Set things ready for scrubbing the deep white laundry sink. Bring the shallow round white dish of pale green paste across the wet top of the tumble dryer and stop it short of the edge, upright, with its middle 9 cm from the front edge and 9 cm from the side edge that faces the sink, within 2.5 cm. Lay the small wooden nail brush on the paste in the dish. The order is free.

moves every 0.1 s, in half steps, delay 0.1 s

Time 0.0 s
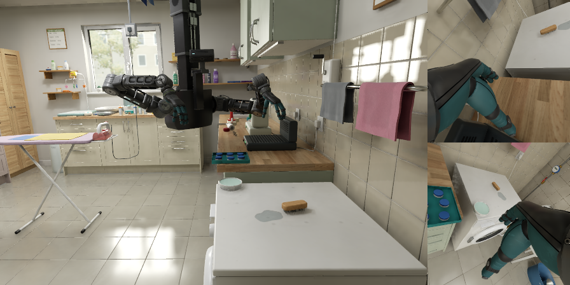C513 R456548582500600500565500424096t515488623i521606624m504606625r487607622e354500633 L580550609500600500435500576096t515512623i521394624m504394625r487393622e578547706

hold
B501499500
B505495500
B511490500
B518485500
B523480500
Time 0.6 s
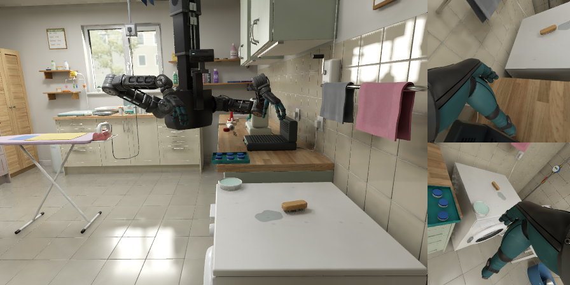C513 R456549578500600500565500424096t515488623i521606624m504606625r487607622e354500628 L580550606500600500435500576096t515512623i521394624m504394625r487393622e578547701

B528475500
B533471500
B538467500
B542462500
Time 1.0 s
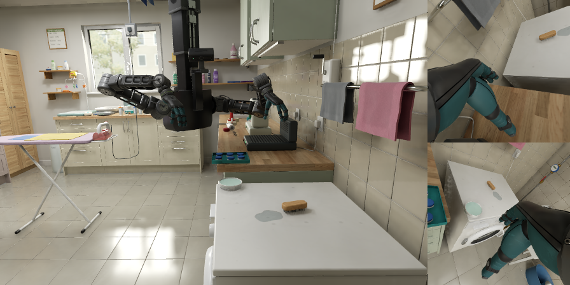C513 R455548563500600500565500424096t515488623i521606624m504606625r487607622e354500611 L579550590500600500435500576096t515512623i521394624m504394625r487393622e578547684

B546459500
B549457500
B552454500
B554452500
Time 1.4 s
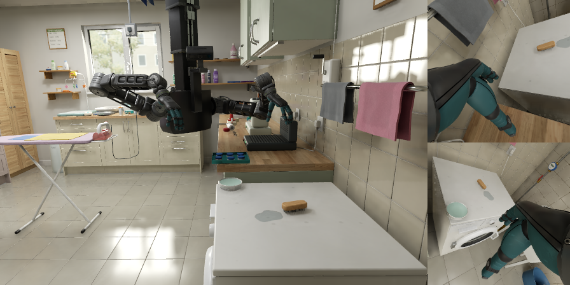C513 R455548537500600500565500424096t515488623i521606624m504606625r487607622e353500585 L579550565500600500435500576096t515512623i521394624m504394625r487393622e577547658

B557450500
B558449501
B558448501
B558448500
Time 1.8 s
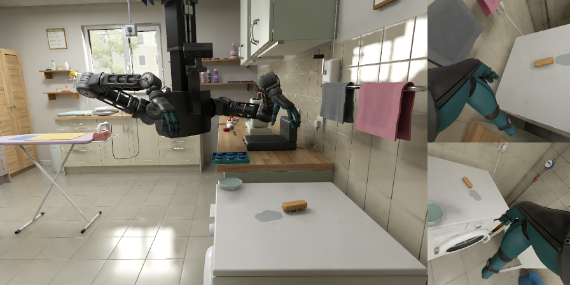C513 R454548506500600500565500424096t515488623i521606624m504606625r487607622e353500554 L579550534500600500435500576096t515512623i521394624m504394625r487393622e576547627

B558449500
B557450500
B554451500
B552453500
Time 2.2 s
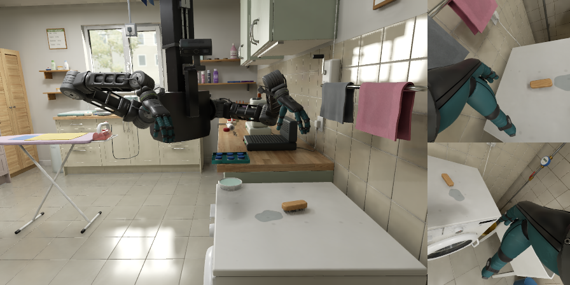C513 R454548475500600500565500424096t515488623i521606624m504606625r487607622e352500523 L578550503500600500435500576096t515512623i521394624m504394625r487393622e575547596

B550457500
B547459500
B542462500
B538466500
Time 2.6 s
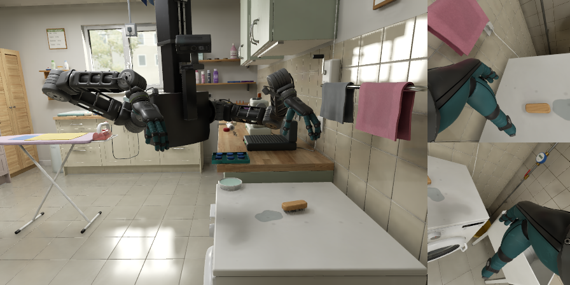C513 R453548449500600500565500424096t515488623i521606624m504606625r487607622e352500497 L578550476500600500435500576096t515512623i521394624m504394625r487393622e575547570

B533471500
B529475500
B523479500
B518484500
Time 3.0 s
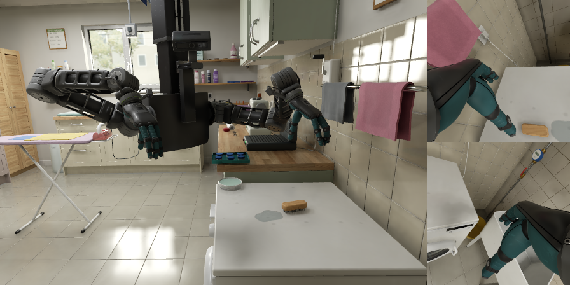C513 R453548431500600500565500424096t515488623i521606624m504606625r487607622e351500481 L577550459500600500435500576096t515512623i521394624m504394625r487393622e575547554

B512489500
B507494500
hold
hold
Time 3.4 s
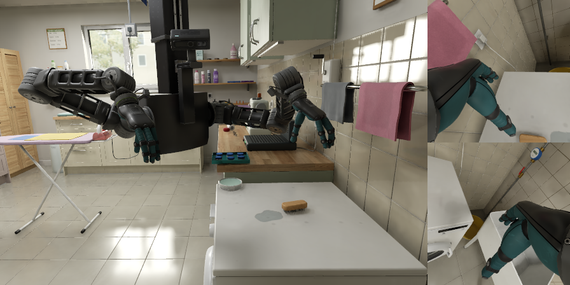C513 R453548425500600500565500424096t515488623i521606624m504606625r487607622e351500476 L577550453500600500435500576096t515512623i521394624m504394625r487393622e575547550

hold
Rt500499499i500502499
Rt500492497i500509496m500505498r500502499
Rt498485492i500517490m500513492r500510495
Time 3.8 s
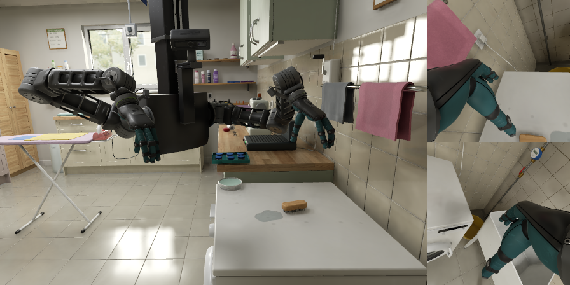C513 R453548425500600500565500424096t515488623i521606624m504607625r487607622e351500477 L577550453500600500435500576096t515512623i521394624m504394625r487393622e575547550

Rt499481487i500521485m500518487r500513492
Rt500484488i500514489m500517487r500520485
Ri500509490m500512491r500514488
Rt501495495m500506495r500509492
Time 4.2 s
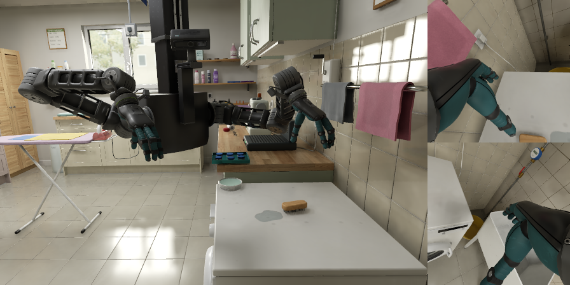C513 R453548425500600500565500424096t514467610i521625611m504627611r487625610e351500477 L577550453500600500435500576096t515512623i521394624m504394625r487393622e575547550

Rt501498497
hold
Re497518488
Re491544472
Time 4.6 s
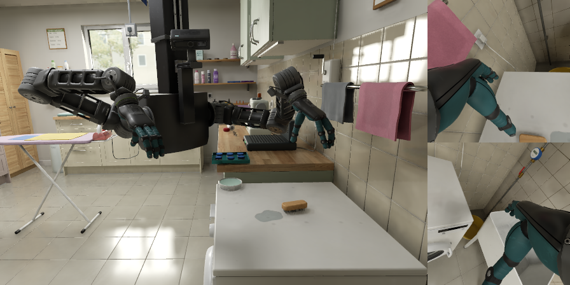C513 R452548425500600500565500424096t515463606i521630607m504630608r487630605e351501476 L577550453500600500435500576096t515512623i521394624m504394625r487393622e575547550

Re490566459
Re492574456
Re498576456
R500502500e506574456
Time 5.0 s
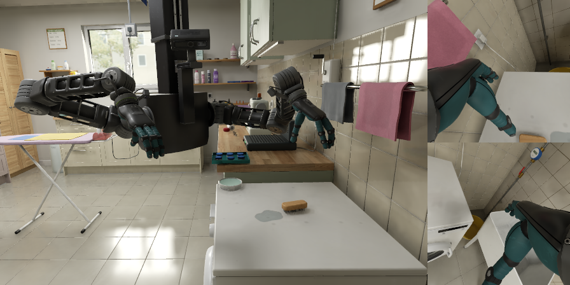C513 R453548425500600500565500424096t515463606i521630607m504630608r487630605e349515467 L577550453500600500435500576096t515512623i521394624m504394625r487393622e575547550

Re510574458
Re512570463
Re514562469
Re513550475
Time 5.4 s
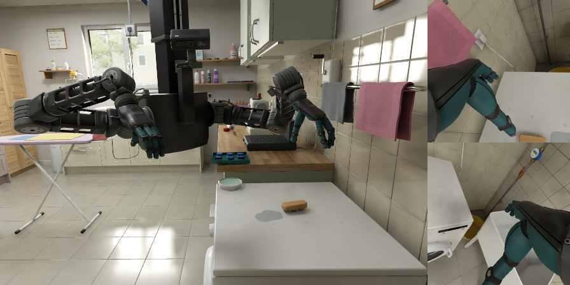C513 R453548425500600500565500424096t515463606i521630607m504630608r487630605e351529460 L577550453500600500435500576096t515512623i521394624m504394625r487393622e575547550

hold
Re507520486
hold
hold
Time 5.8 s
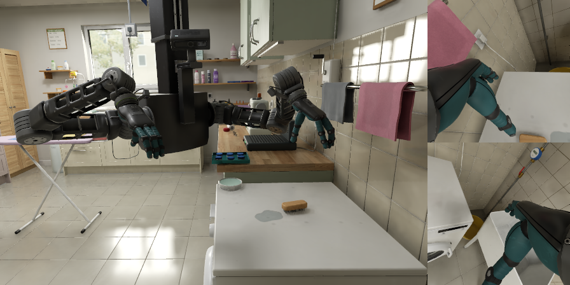C513 R452548425500600500565500424096t515463606i521630607m504630608r487630605e353534458 L577550453500600500435500576096t515512623i521394624m504394625r487393622e575547550

hold
Re502506494
Rt500501501i500499501m500499501r500499501
R512508507502496500500t500509508i500495505m500490509r500491508
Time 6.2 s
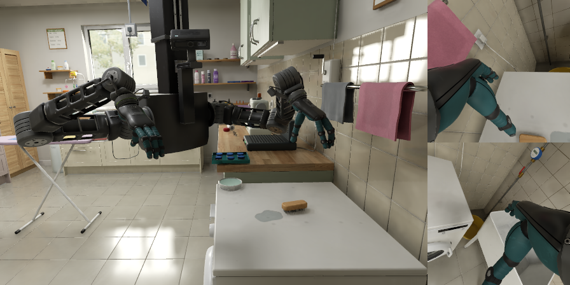C513 R452548425500600500565500424096t515463606i521630607m504630608r487630605e353535457 L577550453500600500435500576096t515512623i521394624m504394625r487393622e575547550

R529522519502492500500t500510508i500495504m500495504r500496504e515514485
R550538532500486500500t500504503i500494504m500494504r500495504e525520473 Le502498502
R566550543500486500500t500501501i500494505m500496503r500496503
R576558550500484500500i500496503e554538455 Le500502498
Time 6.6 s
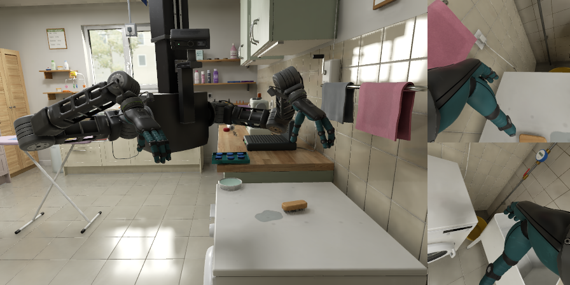C513 R459553430500600500570500429096t515471613i521623612m504623614r487624610e359540452 L577550453500600500435500576096t515512623i521394624m504394625r487393622e575546550

R580562552500486500500t500501501i500497502e564540453
R580560552498486500500t500502501
R579564554500486500500t500503501i500496502m500498500
R579562556500484500500t500501501i500500501m500500499
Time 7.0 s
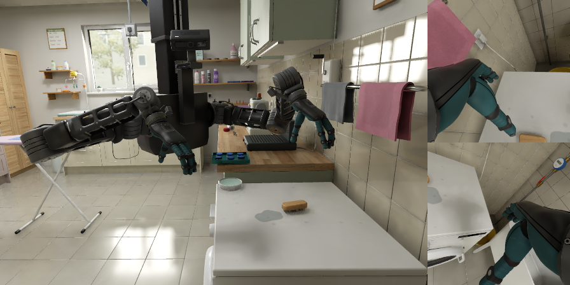C513 R475566440500600500577500436096t516473614i521619615m504620617r487621613e373549443 L576550453500600500435500576096t515512623i521394624m504394625r487393622e574547549

R577562560500484500500i500501500m500501500
R575558564500484500500
R571556570500486498500
R567556573500486498500
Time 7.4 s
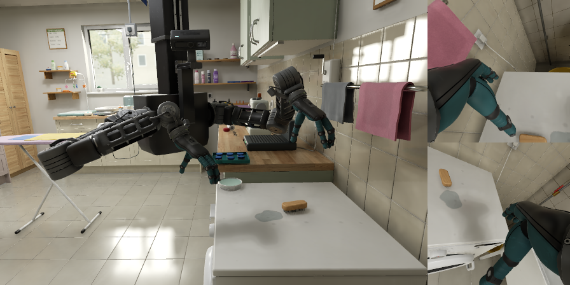C513 R491578452499600500584500445096t515474615i521619616m504621617r487621613e390559437 L577550453500600500435500576096t515512623i521394624m504394625r487393622e575547550

R562554579500486500500
R560550583500486500500
R556546589500484500500
R547544594500484500500e578520504
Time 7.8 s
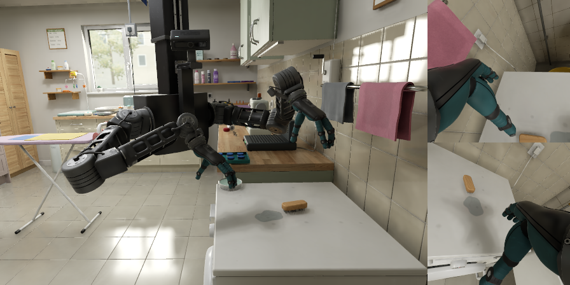C513 R503588469500600500588500453096t515474615i521620616m504621617r487621613e407569437 L577550453500600500435500576096t515512623i521394624m504394625r487393622e575547550

R541542598500486500500e578518508
R537536600500486498500e579524516
R533534604500484500500e583534524
R529530606500484500500e583530528
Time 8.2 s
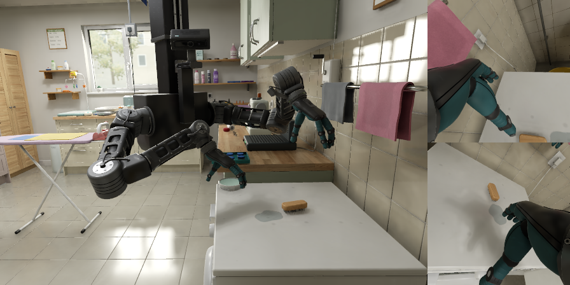C513 R511596489500600500593500463096t516474615i521620616m504621617r487621613e424574440 L577550453500600500435500576096t515512623i521394624m504394625r487393622e575547550

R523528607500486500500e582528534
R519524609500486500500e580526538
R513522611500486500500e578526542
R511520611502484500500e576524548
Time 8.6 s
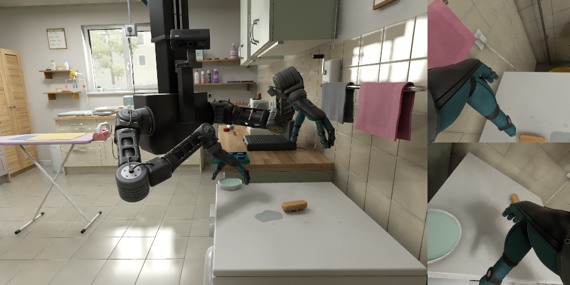C513 R516601510500600500596500473096t516474615i521620616m504621617r487621613e441579448 L577550453500600500435500576096t515512623i521394624m504394625r487393622e575547550

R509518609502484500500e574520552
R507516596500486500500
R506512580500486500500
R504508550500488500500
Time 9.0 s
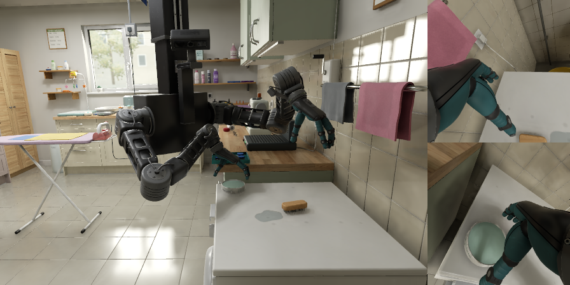C513 R517605531500600500598500482096t516474615i521620616m504621617r487621613e454582458 L577550453500600500435500576096t515512623i521394624m504394625r487393622e575547550

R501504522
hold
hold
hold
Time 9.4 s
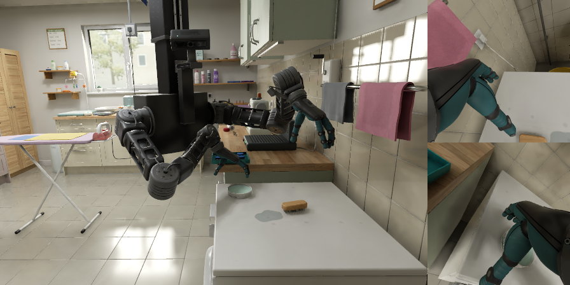C513 R518606536500600500599500487096t516474615i521620616m504621617r487621613e455583459 L577550453500600500435500576096t515512623i521394624m504394625r487393622e575547550

R509500482
R516500463
R523500439
R528500427
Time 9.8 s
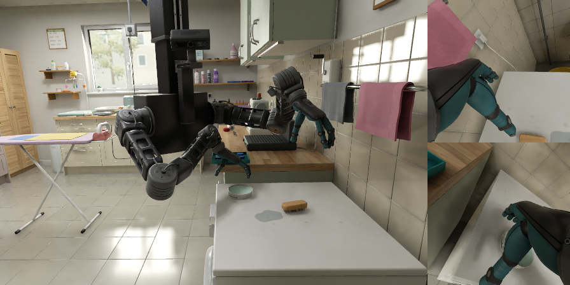C513 R520606531500600500599500487096t516474615i521620616m504621617r487621613e452582456 L577550453500600500435500576096t515512623i521394624m504394625r487393622e575547550

R530502425e462482464
R529502431e466482468
R523502445e473486477
R516500459
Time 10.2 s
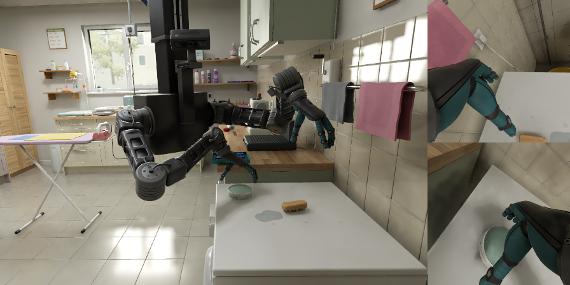C513 R526606517500600500599500487096t516474615i521620616m504621617r487621613e445578450 L577550453500600500435500576096t515512623i521394624m504394625r487393622e575547550

R507500478
hold
R502500500
hold
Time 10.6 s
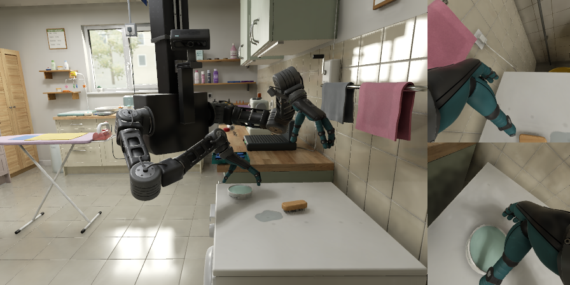C513 R527606513500600500599500487096t516474615i521620616m504621617r487621613e443578449 L577550453500600500435500576096t515512623i521394624m504394625r487393622e575547550

hold
R500514500t500505503i500495504m500494504r500495504
R500528500t500506503
R498536500i500494504m500494503r500494504
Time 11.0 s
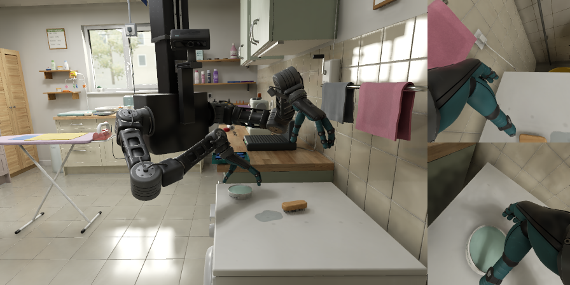C513 R527608513500600500599500487096t515476617i521617618m504618619r487618615e443579449 L577550453500600500435500576096t515512623i521394624m504394625r487393622e575547550

R498534502i500492504m500494503r500494504
R500528500i500493504m500495503r500494503
R500520500t500501501i500494503m500496503r500494503
R500512500t500502502i500494503m500495503r500494502
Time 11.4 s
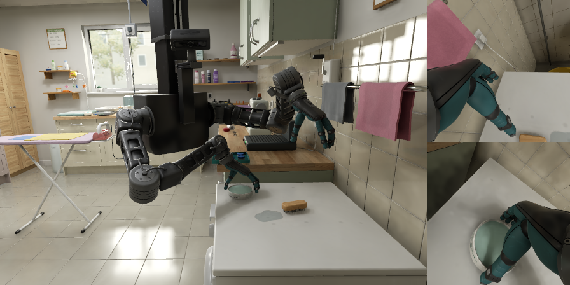C513 R527614513500600500599500487096t515480619i521609623m504610623r488611620e441581450 L577550453500600500435500576096t515512623i521394624m504394625r487393622e575547550

R500508500t500503502i500494502m500495502r500495501
Rt500506503i500499500m500494501r500496501
Rt500502500i500502499m500495500r500494500
Rm500495500
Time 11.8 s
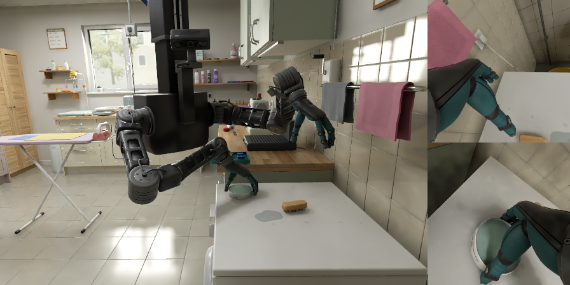C513 R527615513500600500599500487096t515481620i521606624m504604625r488604622e441582450 L577550453500600500435500576096t515512623i521394624m504394625r487393622e575547550

Rm500495500r500495500
Ri500501500m500499500r500495500
R498500490500504500500t500504501i500499500r500501500
R497500474500510500500t500509503i500495501m500499500r500502500
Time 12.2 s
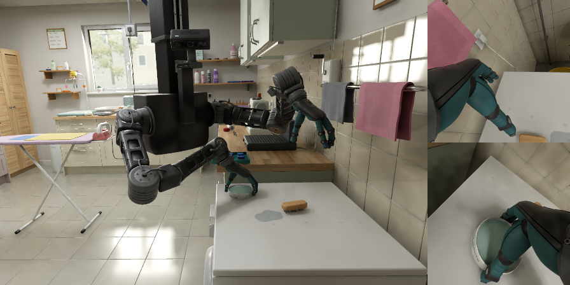C513 R527615513500600500599500487096t516482620i521608623m504601625r488597621e441582450 L577550453500600500435500576096t515512623i521394624m504394625r487393622e575547550

R496500452500516500500t499512504i500494502m500497501
R495500432500518500500m500496501
R494500412500518500500t499508502m500495500e453484474
R493502396500518500500i500493502e445478469
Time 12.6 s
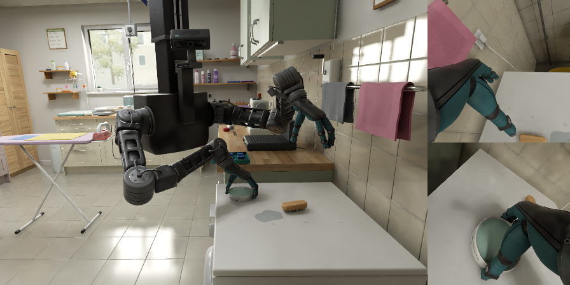C513 R527615503500600500597500476096t516486621i521608623m504602626r488600621e434580446 L577550453500600500435500576096t515512623i521394624m504394625r487393622e575547550

R494502386500518500500m500494500e441476471
R492502381500518498500t498506501
R492500381498518498500
R492502381498518500500
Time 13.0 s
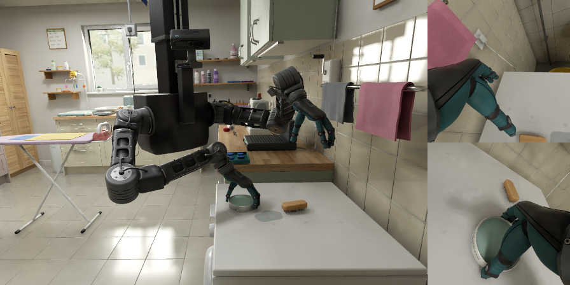C513 R525615480500600501593500464096t516487622i521607623m504603625r488600621e422576441 L577550453500600500435500576096t515512623i521394624m504394625r487393622e575547550

R494500382500518500500
R494500380500518498500
R492500379498518498500e465478488
R492502381498518500500
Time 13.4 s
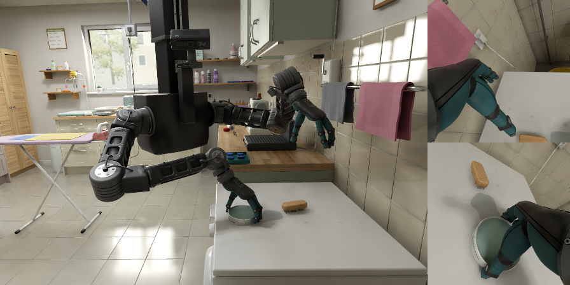C513 R524615456500600501588500453096t516487622i521607623m504603625r488600621e414572439 L577550453500600500435500576096t515512623i521394624m504394625r487393622e575547550

R492500383498518500500
R491500387500518500500t497505501i499493502m501493501
R493500398500518498500
R494500412498518498500
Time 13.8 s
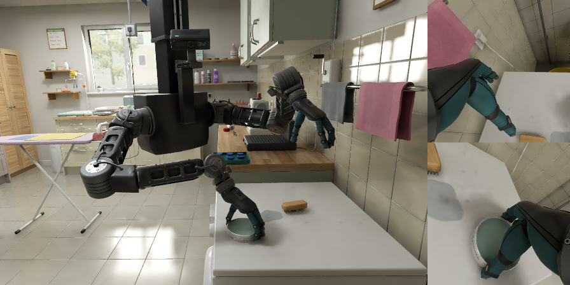C513 R523615433499600501581501442096t516487622i521606623m504602625r488600621e411570438 L577550453500600500435500576096t515512623i521394624m504394625r487393622e575547550

R495500432498518500500
R496500452498518500500
R499500470498514500500
hold
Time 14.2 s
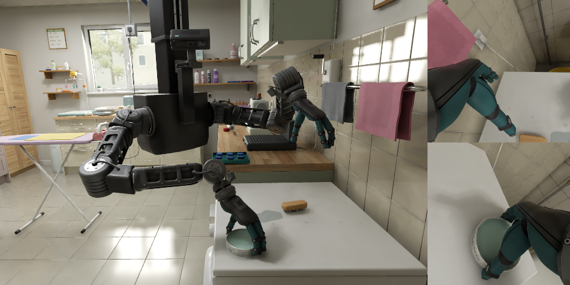C513 R522615420500600500573500432096t515486622i521606624m504602626r488600621e412569437 L577550453500600500435500576096t515512623i521394624m504394625r487393622e575547550

hold
R500500500t500505501m500493500
hold
Rt500504501i499496502m500495501
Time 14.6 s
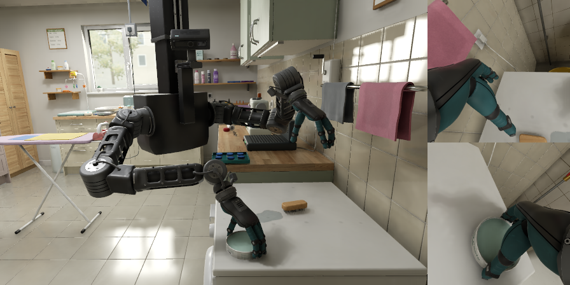C513 R522615419500600500572500431096t515487622i521606623m504602625r488600621e412569437 L577550453500600500435500576096t515512623i521394624m504394625r487393622e575547550

Rt500501500i500499500m500498500
Rt499499499i500500499m500501500r500501500
Rt499497498i500503498m500504500r500504500
Rt499496498i500504497m500506499r500506500
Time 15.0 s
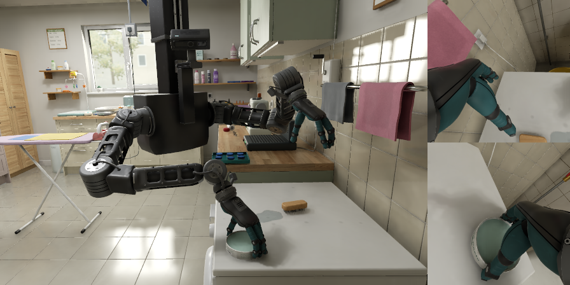C513 R522615419500600500572500431096t515484620i521609623m504603626r488601621e412569437 L577550453500600500435500576096t515512623i521394624m504394625r487393622e575547550

Rt501492496i500509494m500513494r500514495
Rt502492495i500512491
Rt500497498i500507494m500507495r500510495
R500500500t499501500i500500499
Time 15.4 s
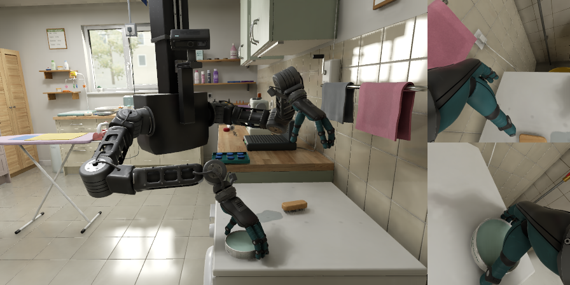C513 R522615419500600500572500431096t516475616i521618617m504616620r487614617e412569437 L577550453500600500435500576096t515512623i521394624m504394625r487393622e575547550

Rt500502501r500502499
Ri500498502
Rt500500501
hold
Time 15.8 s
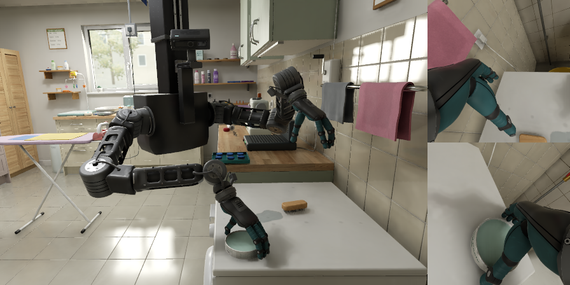C513 R522615419500600500572500431096t516477617i521617617m504617619r487617616e412569437 L577550453500600500435500576096t515512623i521394624m504394625r487393622e575547550

Rt499500500
hold
hold
R498468502e498484494 L498520510500508500500t500489501i500511501m500512500r500512500
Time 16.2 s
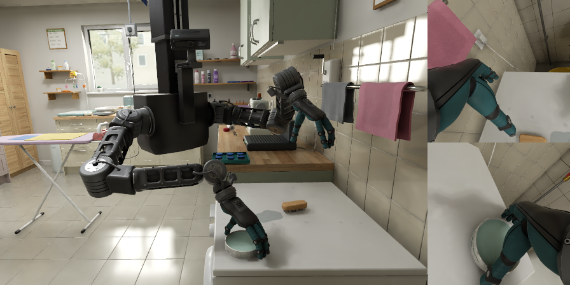C513 R522615419500600500572500431096t515477617i521617618m504617619r487617616e412569437 L577550453500600500435500576096t515512623i521394624m504394625r487393622e575547550

R496436504e496472490 L495542520500514500500
R486412501e489464487 L495566528500518500500t500487501i500513500m500512500r500511500
R472414501502500500500e477464489 L492574532500518500500t500488500i500511500m500512500r500512500
R440428497 L492582536500518500500t500495500i500502500m500502500r500507500
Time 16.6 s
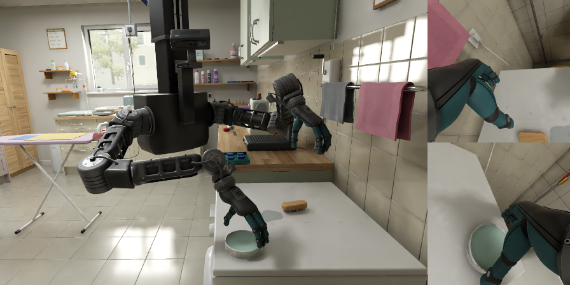C513 R520603419500600499572500431096t515477617i521617618m504617619r487617616e410563435 L576559457500600500443500582075t515499625i521409625m504408625r488407622e578555557

R412450496 L490582536500520500500t501482499i500509500m500505499r500506500
R392472495 L490582536500520502500t500496500i500503500m500502500
R388480497 L490582536500518502500t501482498i500512499m500508499
R386482494 L492582534500518500500t499505500i500499500m500502500
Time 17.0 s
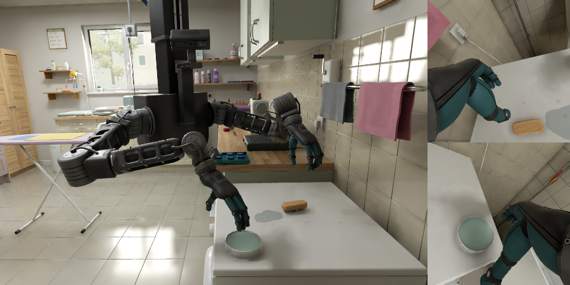C513 R502593418500600500572500431096t515477617i521617618m504617619r487617616e390558437 L574576464500600500454500589056t516486624i521417625m504414625r488414622e580565569

R388482495 L492584532500518500500e503532556
R388480495 L495584528502518500500
R394482495 L495584524502518500500
R410486496 L497574516500518500500
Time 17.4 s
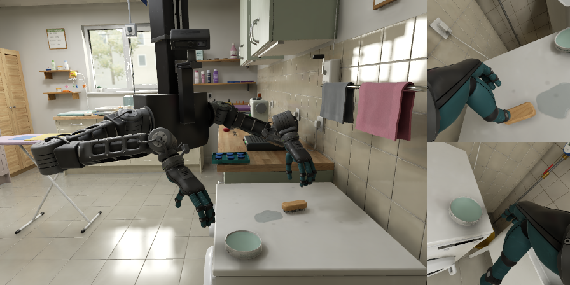C513 R479589417500600500572500431096t515477617i521617618m504617619r487617616e368549445 L572592471500600500466500594059t515490624i521416625m504415625r488415622e580572580

R430490497 L498560508500518502500
R462492498 L502534502
L502512500500504500500
hold
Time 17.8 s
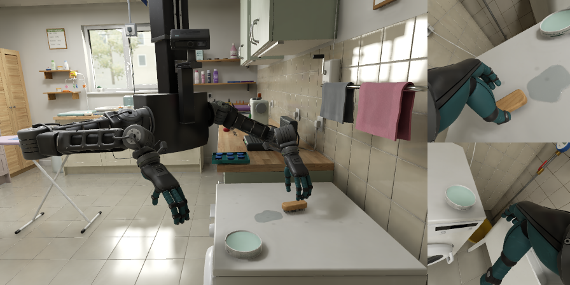C513 R467588417500600500572500431096t515477617i521617618m504617619r487617616e360543451 L572603472500600500475500597060t515490624i521416625m504415625r488415622e579575583

L500500500
hold
hold
hold
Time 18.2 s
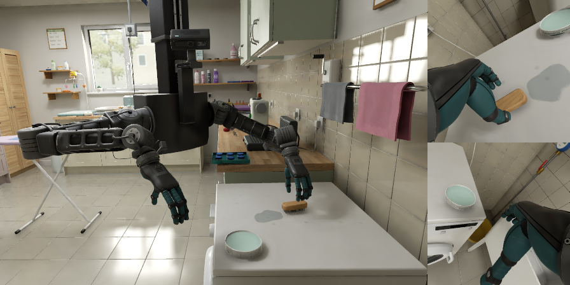C513 R468588417500600500572500431096t515477617i521617618m504617619r487617616e360544451 L572603472500600500475500597060t515490624i521416625m504415625r488415622e579575583

R500502498 L500498498
hold
L500500498
hold
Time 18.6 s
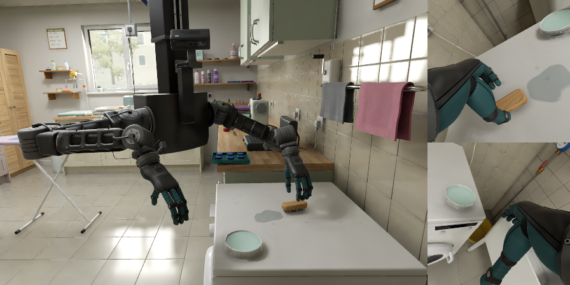C513 R468588417500600500572500431096t515477617i521617618m504617619r487617616e360544451 L572603472500600500475500597060t515490624i521416625m504415625r488415622e579575583

hold
hold
L500516500t500495500i500505500m500505500r500505500
L500530498
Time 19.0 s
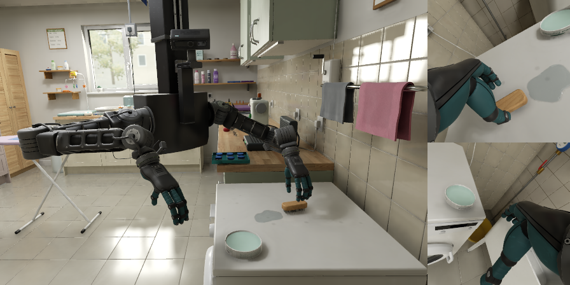C513 R468588417500600500572500431096t515477617i521617618m504617619r487617616e360544451 L572603472500600500475500597059t515490624i521416626m504416625r488415622e579575583

L500540498t500495500i500505500m500505500r500505500
L500538498t500496500i500505500m500505500r500505500
L502532500t500496500i500505500r500505500
L502522500t500496500i500505500m500504500r500505500
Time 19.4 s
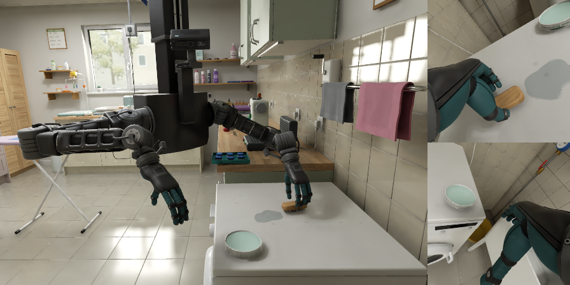C513 R468588417500600500572500431096t515477617i521617618m504617619r487617616e360544451 L572611472500600500475500597046t515484624i521423626m504423625r488422622e578578584

L500514500t500496500i500506500m500504500r500505500
L500510500t500496500i500506500m500504500r500505500
Lt500496500i500506500m500504500r500505500
Lt500496500i500506500m500504500r500505500
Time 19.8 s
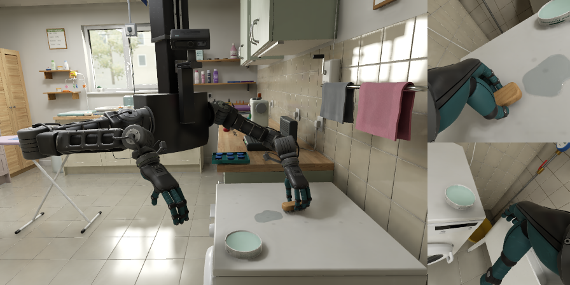C513 R468588417500600500572500431096t515477617i521617618m504617619r487617616e360544451 L572613472500600500475500597036t515480624i521430626m504428625r488428622e578578584

L500500500t500501500i500501500m500504501r500505500
Lm500504501r500503500
Lm500505500r500500499
L500488500m500506500
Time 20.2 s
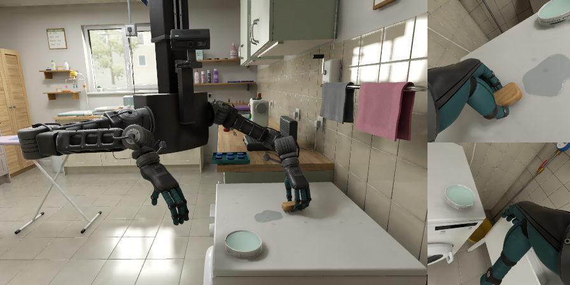C513 R468588417500600500572500431096t515477617i521617618m504617619r487617616e360544451 L572613472500600500475500597035t515481625i521431626m504432626r488433622e578578584

L498464500t500491499i500505499m500502499r500501500
L489442489t501484497i500508498m500502498r500501500
L473432471t501479495i500510497m500504497r500502500
L452446450t501481496m500506498r500502499e495484436
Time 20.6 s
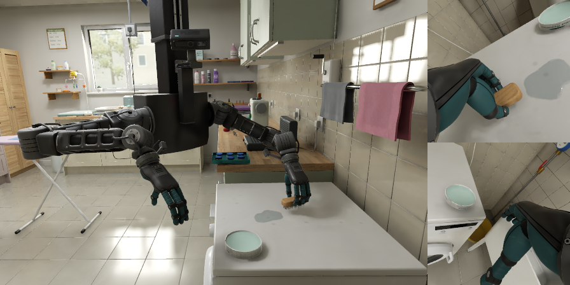C513 R468588417500600500572500431096t515477617i521617618m504617619r487617616e360544451 L571606470500600500475500597032t515479624i521433625m504433626r488433621e578576580

L435472433i499511497m500507498e484492421
L425494426e472502417
L422502422e464502414
L424502422
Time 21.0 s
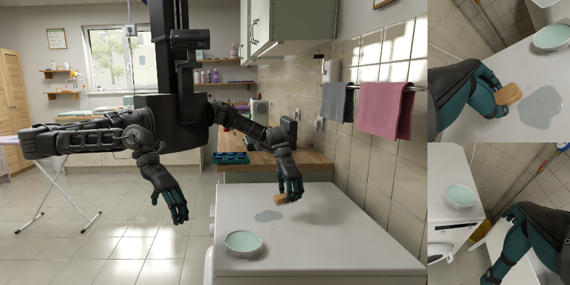C513 R468588417500600500572500431096t515477617i521617618m504617619r487617616e360544451 L558600457500600500475500597031t515479624i521433625m504433625r487433621e573575563

L424502422
L424504424
L422504422
L424504422
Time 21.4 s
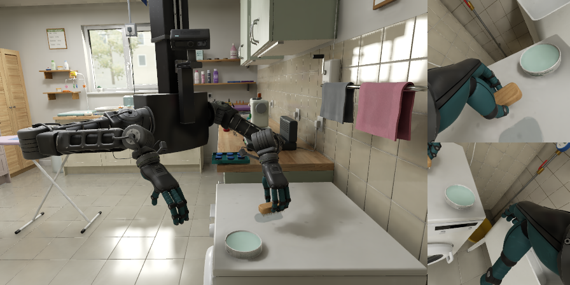C513 R468588417500600500572500431096t515477617i521617618m504617619r487617616e360544451 L543601441500600501475499597031t515479624i520433625m504433625r487433621e563574547

L424502422
L427502426
L429504430e439472437
L439502441e452460448
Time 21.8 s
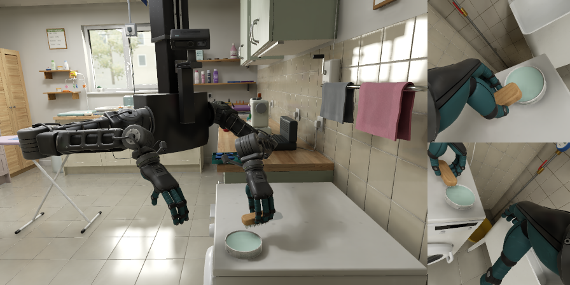C513 R468588417500600500572500431096t515477617i521617618m504617619r487617616e360544451 L527602426500600501475499597031t515479624i520433625m504433625r487433621e550570532

L454500454e466458460
L473500471e479468475
L489500487
hold
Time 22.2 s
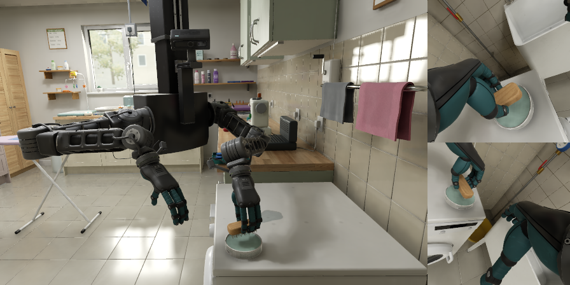C513 R468588417500600500572500431096t515477617i521617618m504617619r487617616e360544451 L519602417500600500475500597031t515479624i520433625m504433625r487433621e545564526

R500500500 L500500500
Lt500481496r500501500
L500502500
L502512498e504494500
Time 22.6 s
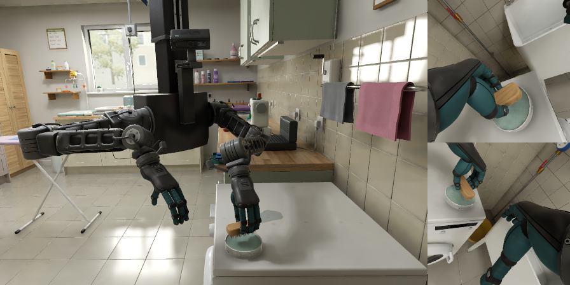C513 R468588417500600500572500431096t515477617i521617618m504617619r487617616e360544451 L519602417500600500475500597031t515479624i520433625m504433626r487433621e545564526

L502524496e506488500
L504524496e506488500
L502516498e504492500
L500508500e502496500
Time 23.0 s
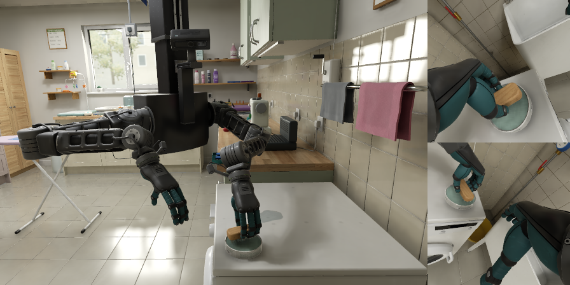C513 R468588417500600500572500431096t515477617i521617618m504617619r487617616e360544451 L519606417500600500475500597031t515479624i520433625m504433626r487433621e546562526

hold
hold
hold
Lt500486497i500508498m501505498
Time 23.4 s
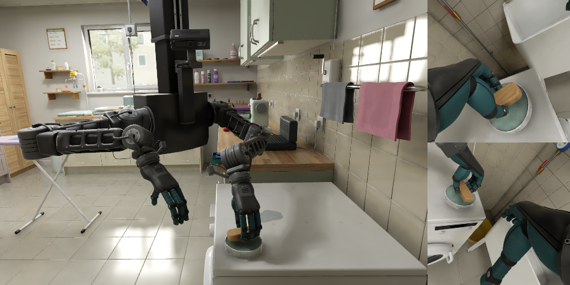C513 R468588417500600500572500431096t515477617i521617618m504617619r487617616e360544451 L519607417500600500475500597031t515479624i520433625m504433626r487433621e546562526

Lt500495499i500503499m500502499r500501500
Lt500501500i500499500m500499500r500499500
Lt500503500i500497500m500497500r500496500
Lt500504500i500495500m500495500r500494500
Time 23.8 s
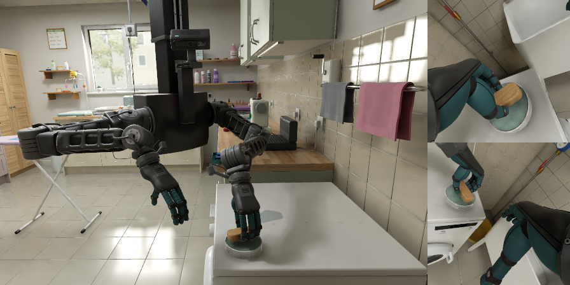C513 R468588417500600500572500431096t515477617i521617618m504617619r487617616e360544451 L519607417500600500475500597034t515481625i521432625m504432626r487432621e546562526

Lt500515500i500482500m500482500r500486501
Lt500513500i500483500m500482500r500485501
Lt500508500r500487500
hold
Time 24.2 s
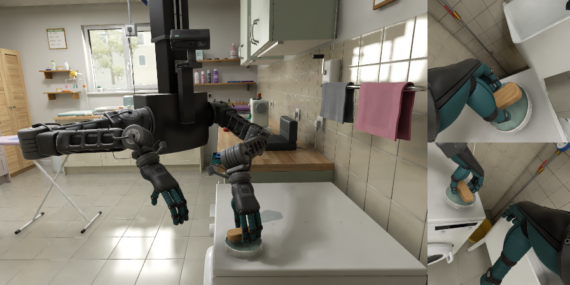C513 R468588417500600500572500431096t515477617i521617618m504617619r487617616e360544451 L519607417500600500475500597064t515494625i521415625m504414626r487417622e546562526

Lm500499500
hold
hold
L500498500
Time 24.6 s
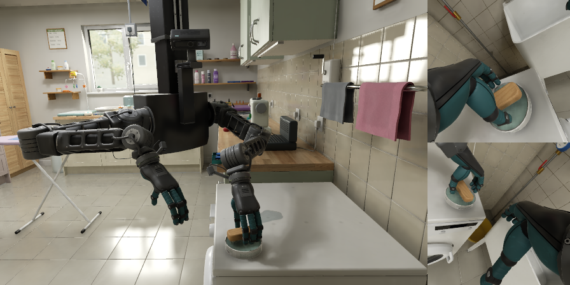C513 R468588417500600500572500431096t515477617i521617618m504617619r487617616e360544451 L519607417500600500475500597067t515494625i521413625m504412626r487412622e546562526

L500488500
L500474500e508476498
L502452502e518452499
L508434508e528436503
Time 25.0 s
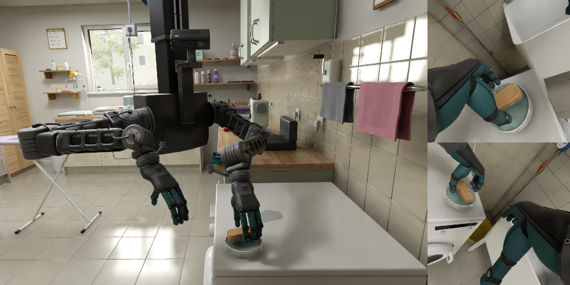C513 R467588417500600500572500431096t515477617i521617618m504617619r487617616e360544451 L519603417500600500475500597067t515494625i521413625m504412626r487412622e547557526

L521424527e541444514
L532424548e556462533
L545436566e570474549
L552448575
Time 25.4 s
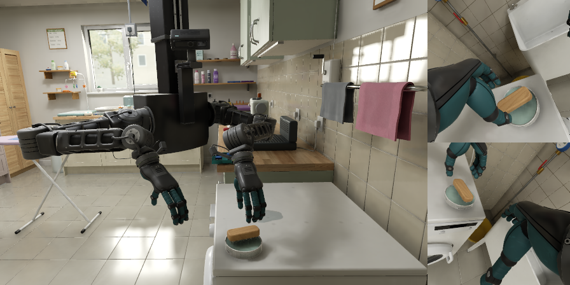C513 R468588417500600500572500431096t515477617i521617618m504617619r487617616e360544451 L524589423500600500475500597067t515494625i521413625m504412626r487412622e558548531

L554456579e567498563
L552458575e559506565
L543466564e545504554
L534474550e532496540
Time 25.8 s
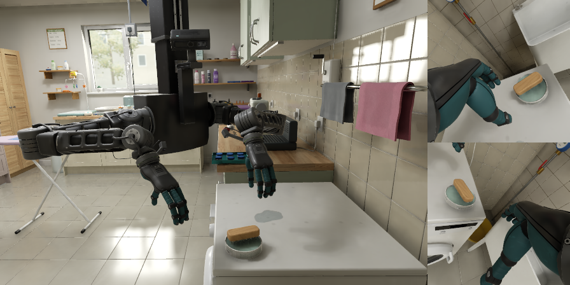C513 R468588417500600500572500431096t515477617i521617618m504617619r487617616e360544451 L534579439500600499475501597067t515494625i521413625m504412626r487412622e570548544

L519486527e519496525
hold
L500500500
hold
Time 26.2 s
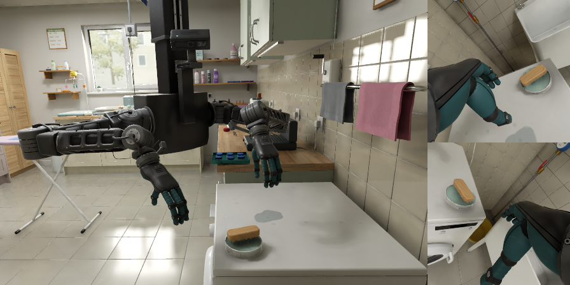C513 R468588417500600500572500431096t515477617i521617618m504617619r487617616e360544451 L538577444500600500475500597067t515494625i521413625m504412626r487412622e573548547

hold
hold
hold
hold
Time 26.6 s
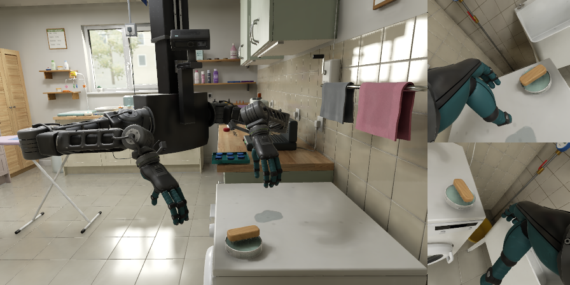C513 R468588417500600500572500431096t515477617i521617618m504617619r487617616e360544451 L538577444500600500475500597067t515494625i521413625m504412626r487412622e573548547

hold
hold
hold
hold
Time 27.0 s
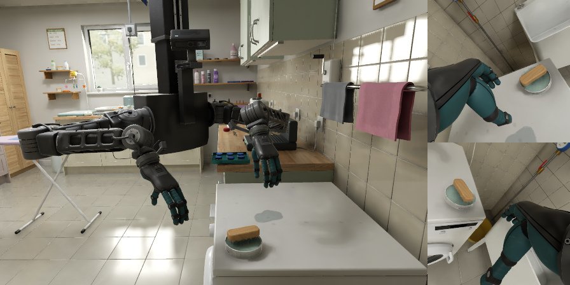C513 R468588417500600500572500431096t515477617i521617618m504617619r487617616e360544451 L538577444500600500475500597067t515494625i521413625m504412626r487412622e573548547

hold
hold
hold
hold
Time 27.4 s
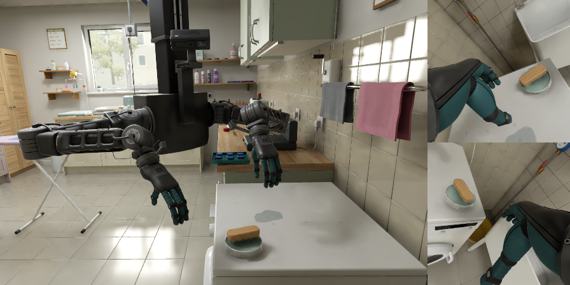C513 R468588417500600500572500431096t515477617i521617618m504617619r487617616e360544451 L538577444500600500475500597067t515494625i521413625m504412626r487412622e573548547

hold
hold
hold
hold
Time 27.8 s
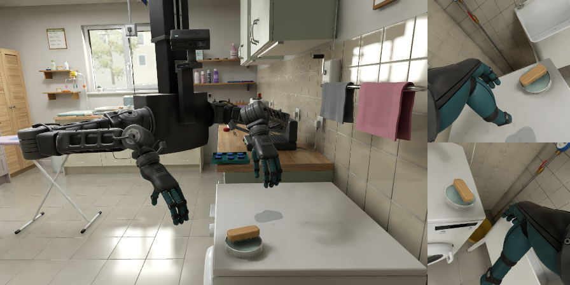C513 R468588417500600500572500431096t515477617i521617618m504617619r487617616e360544451 L538577444500600500475500597067t515494625i521413625m504412626r487412622e573548547

done
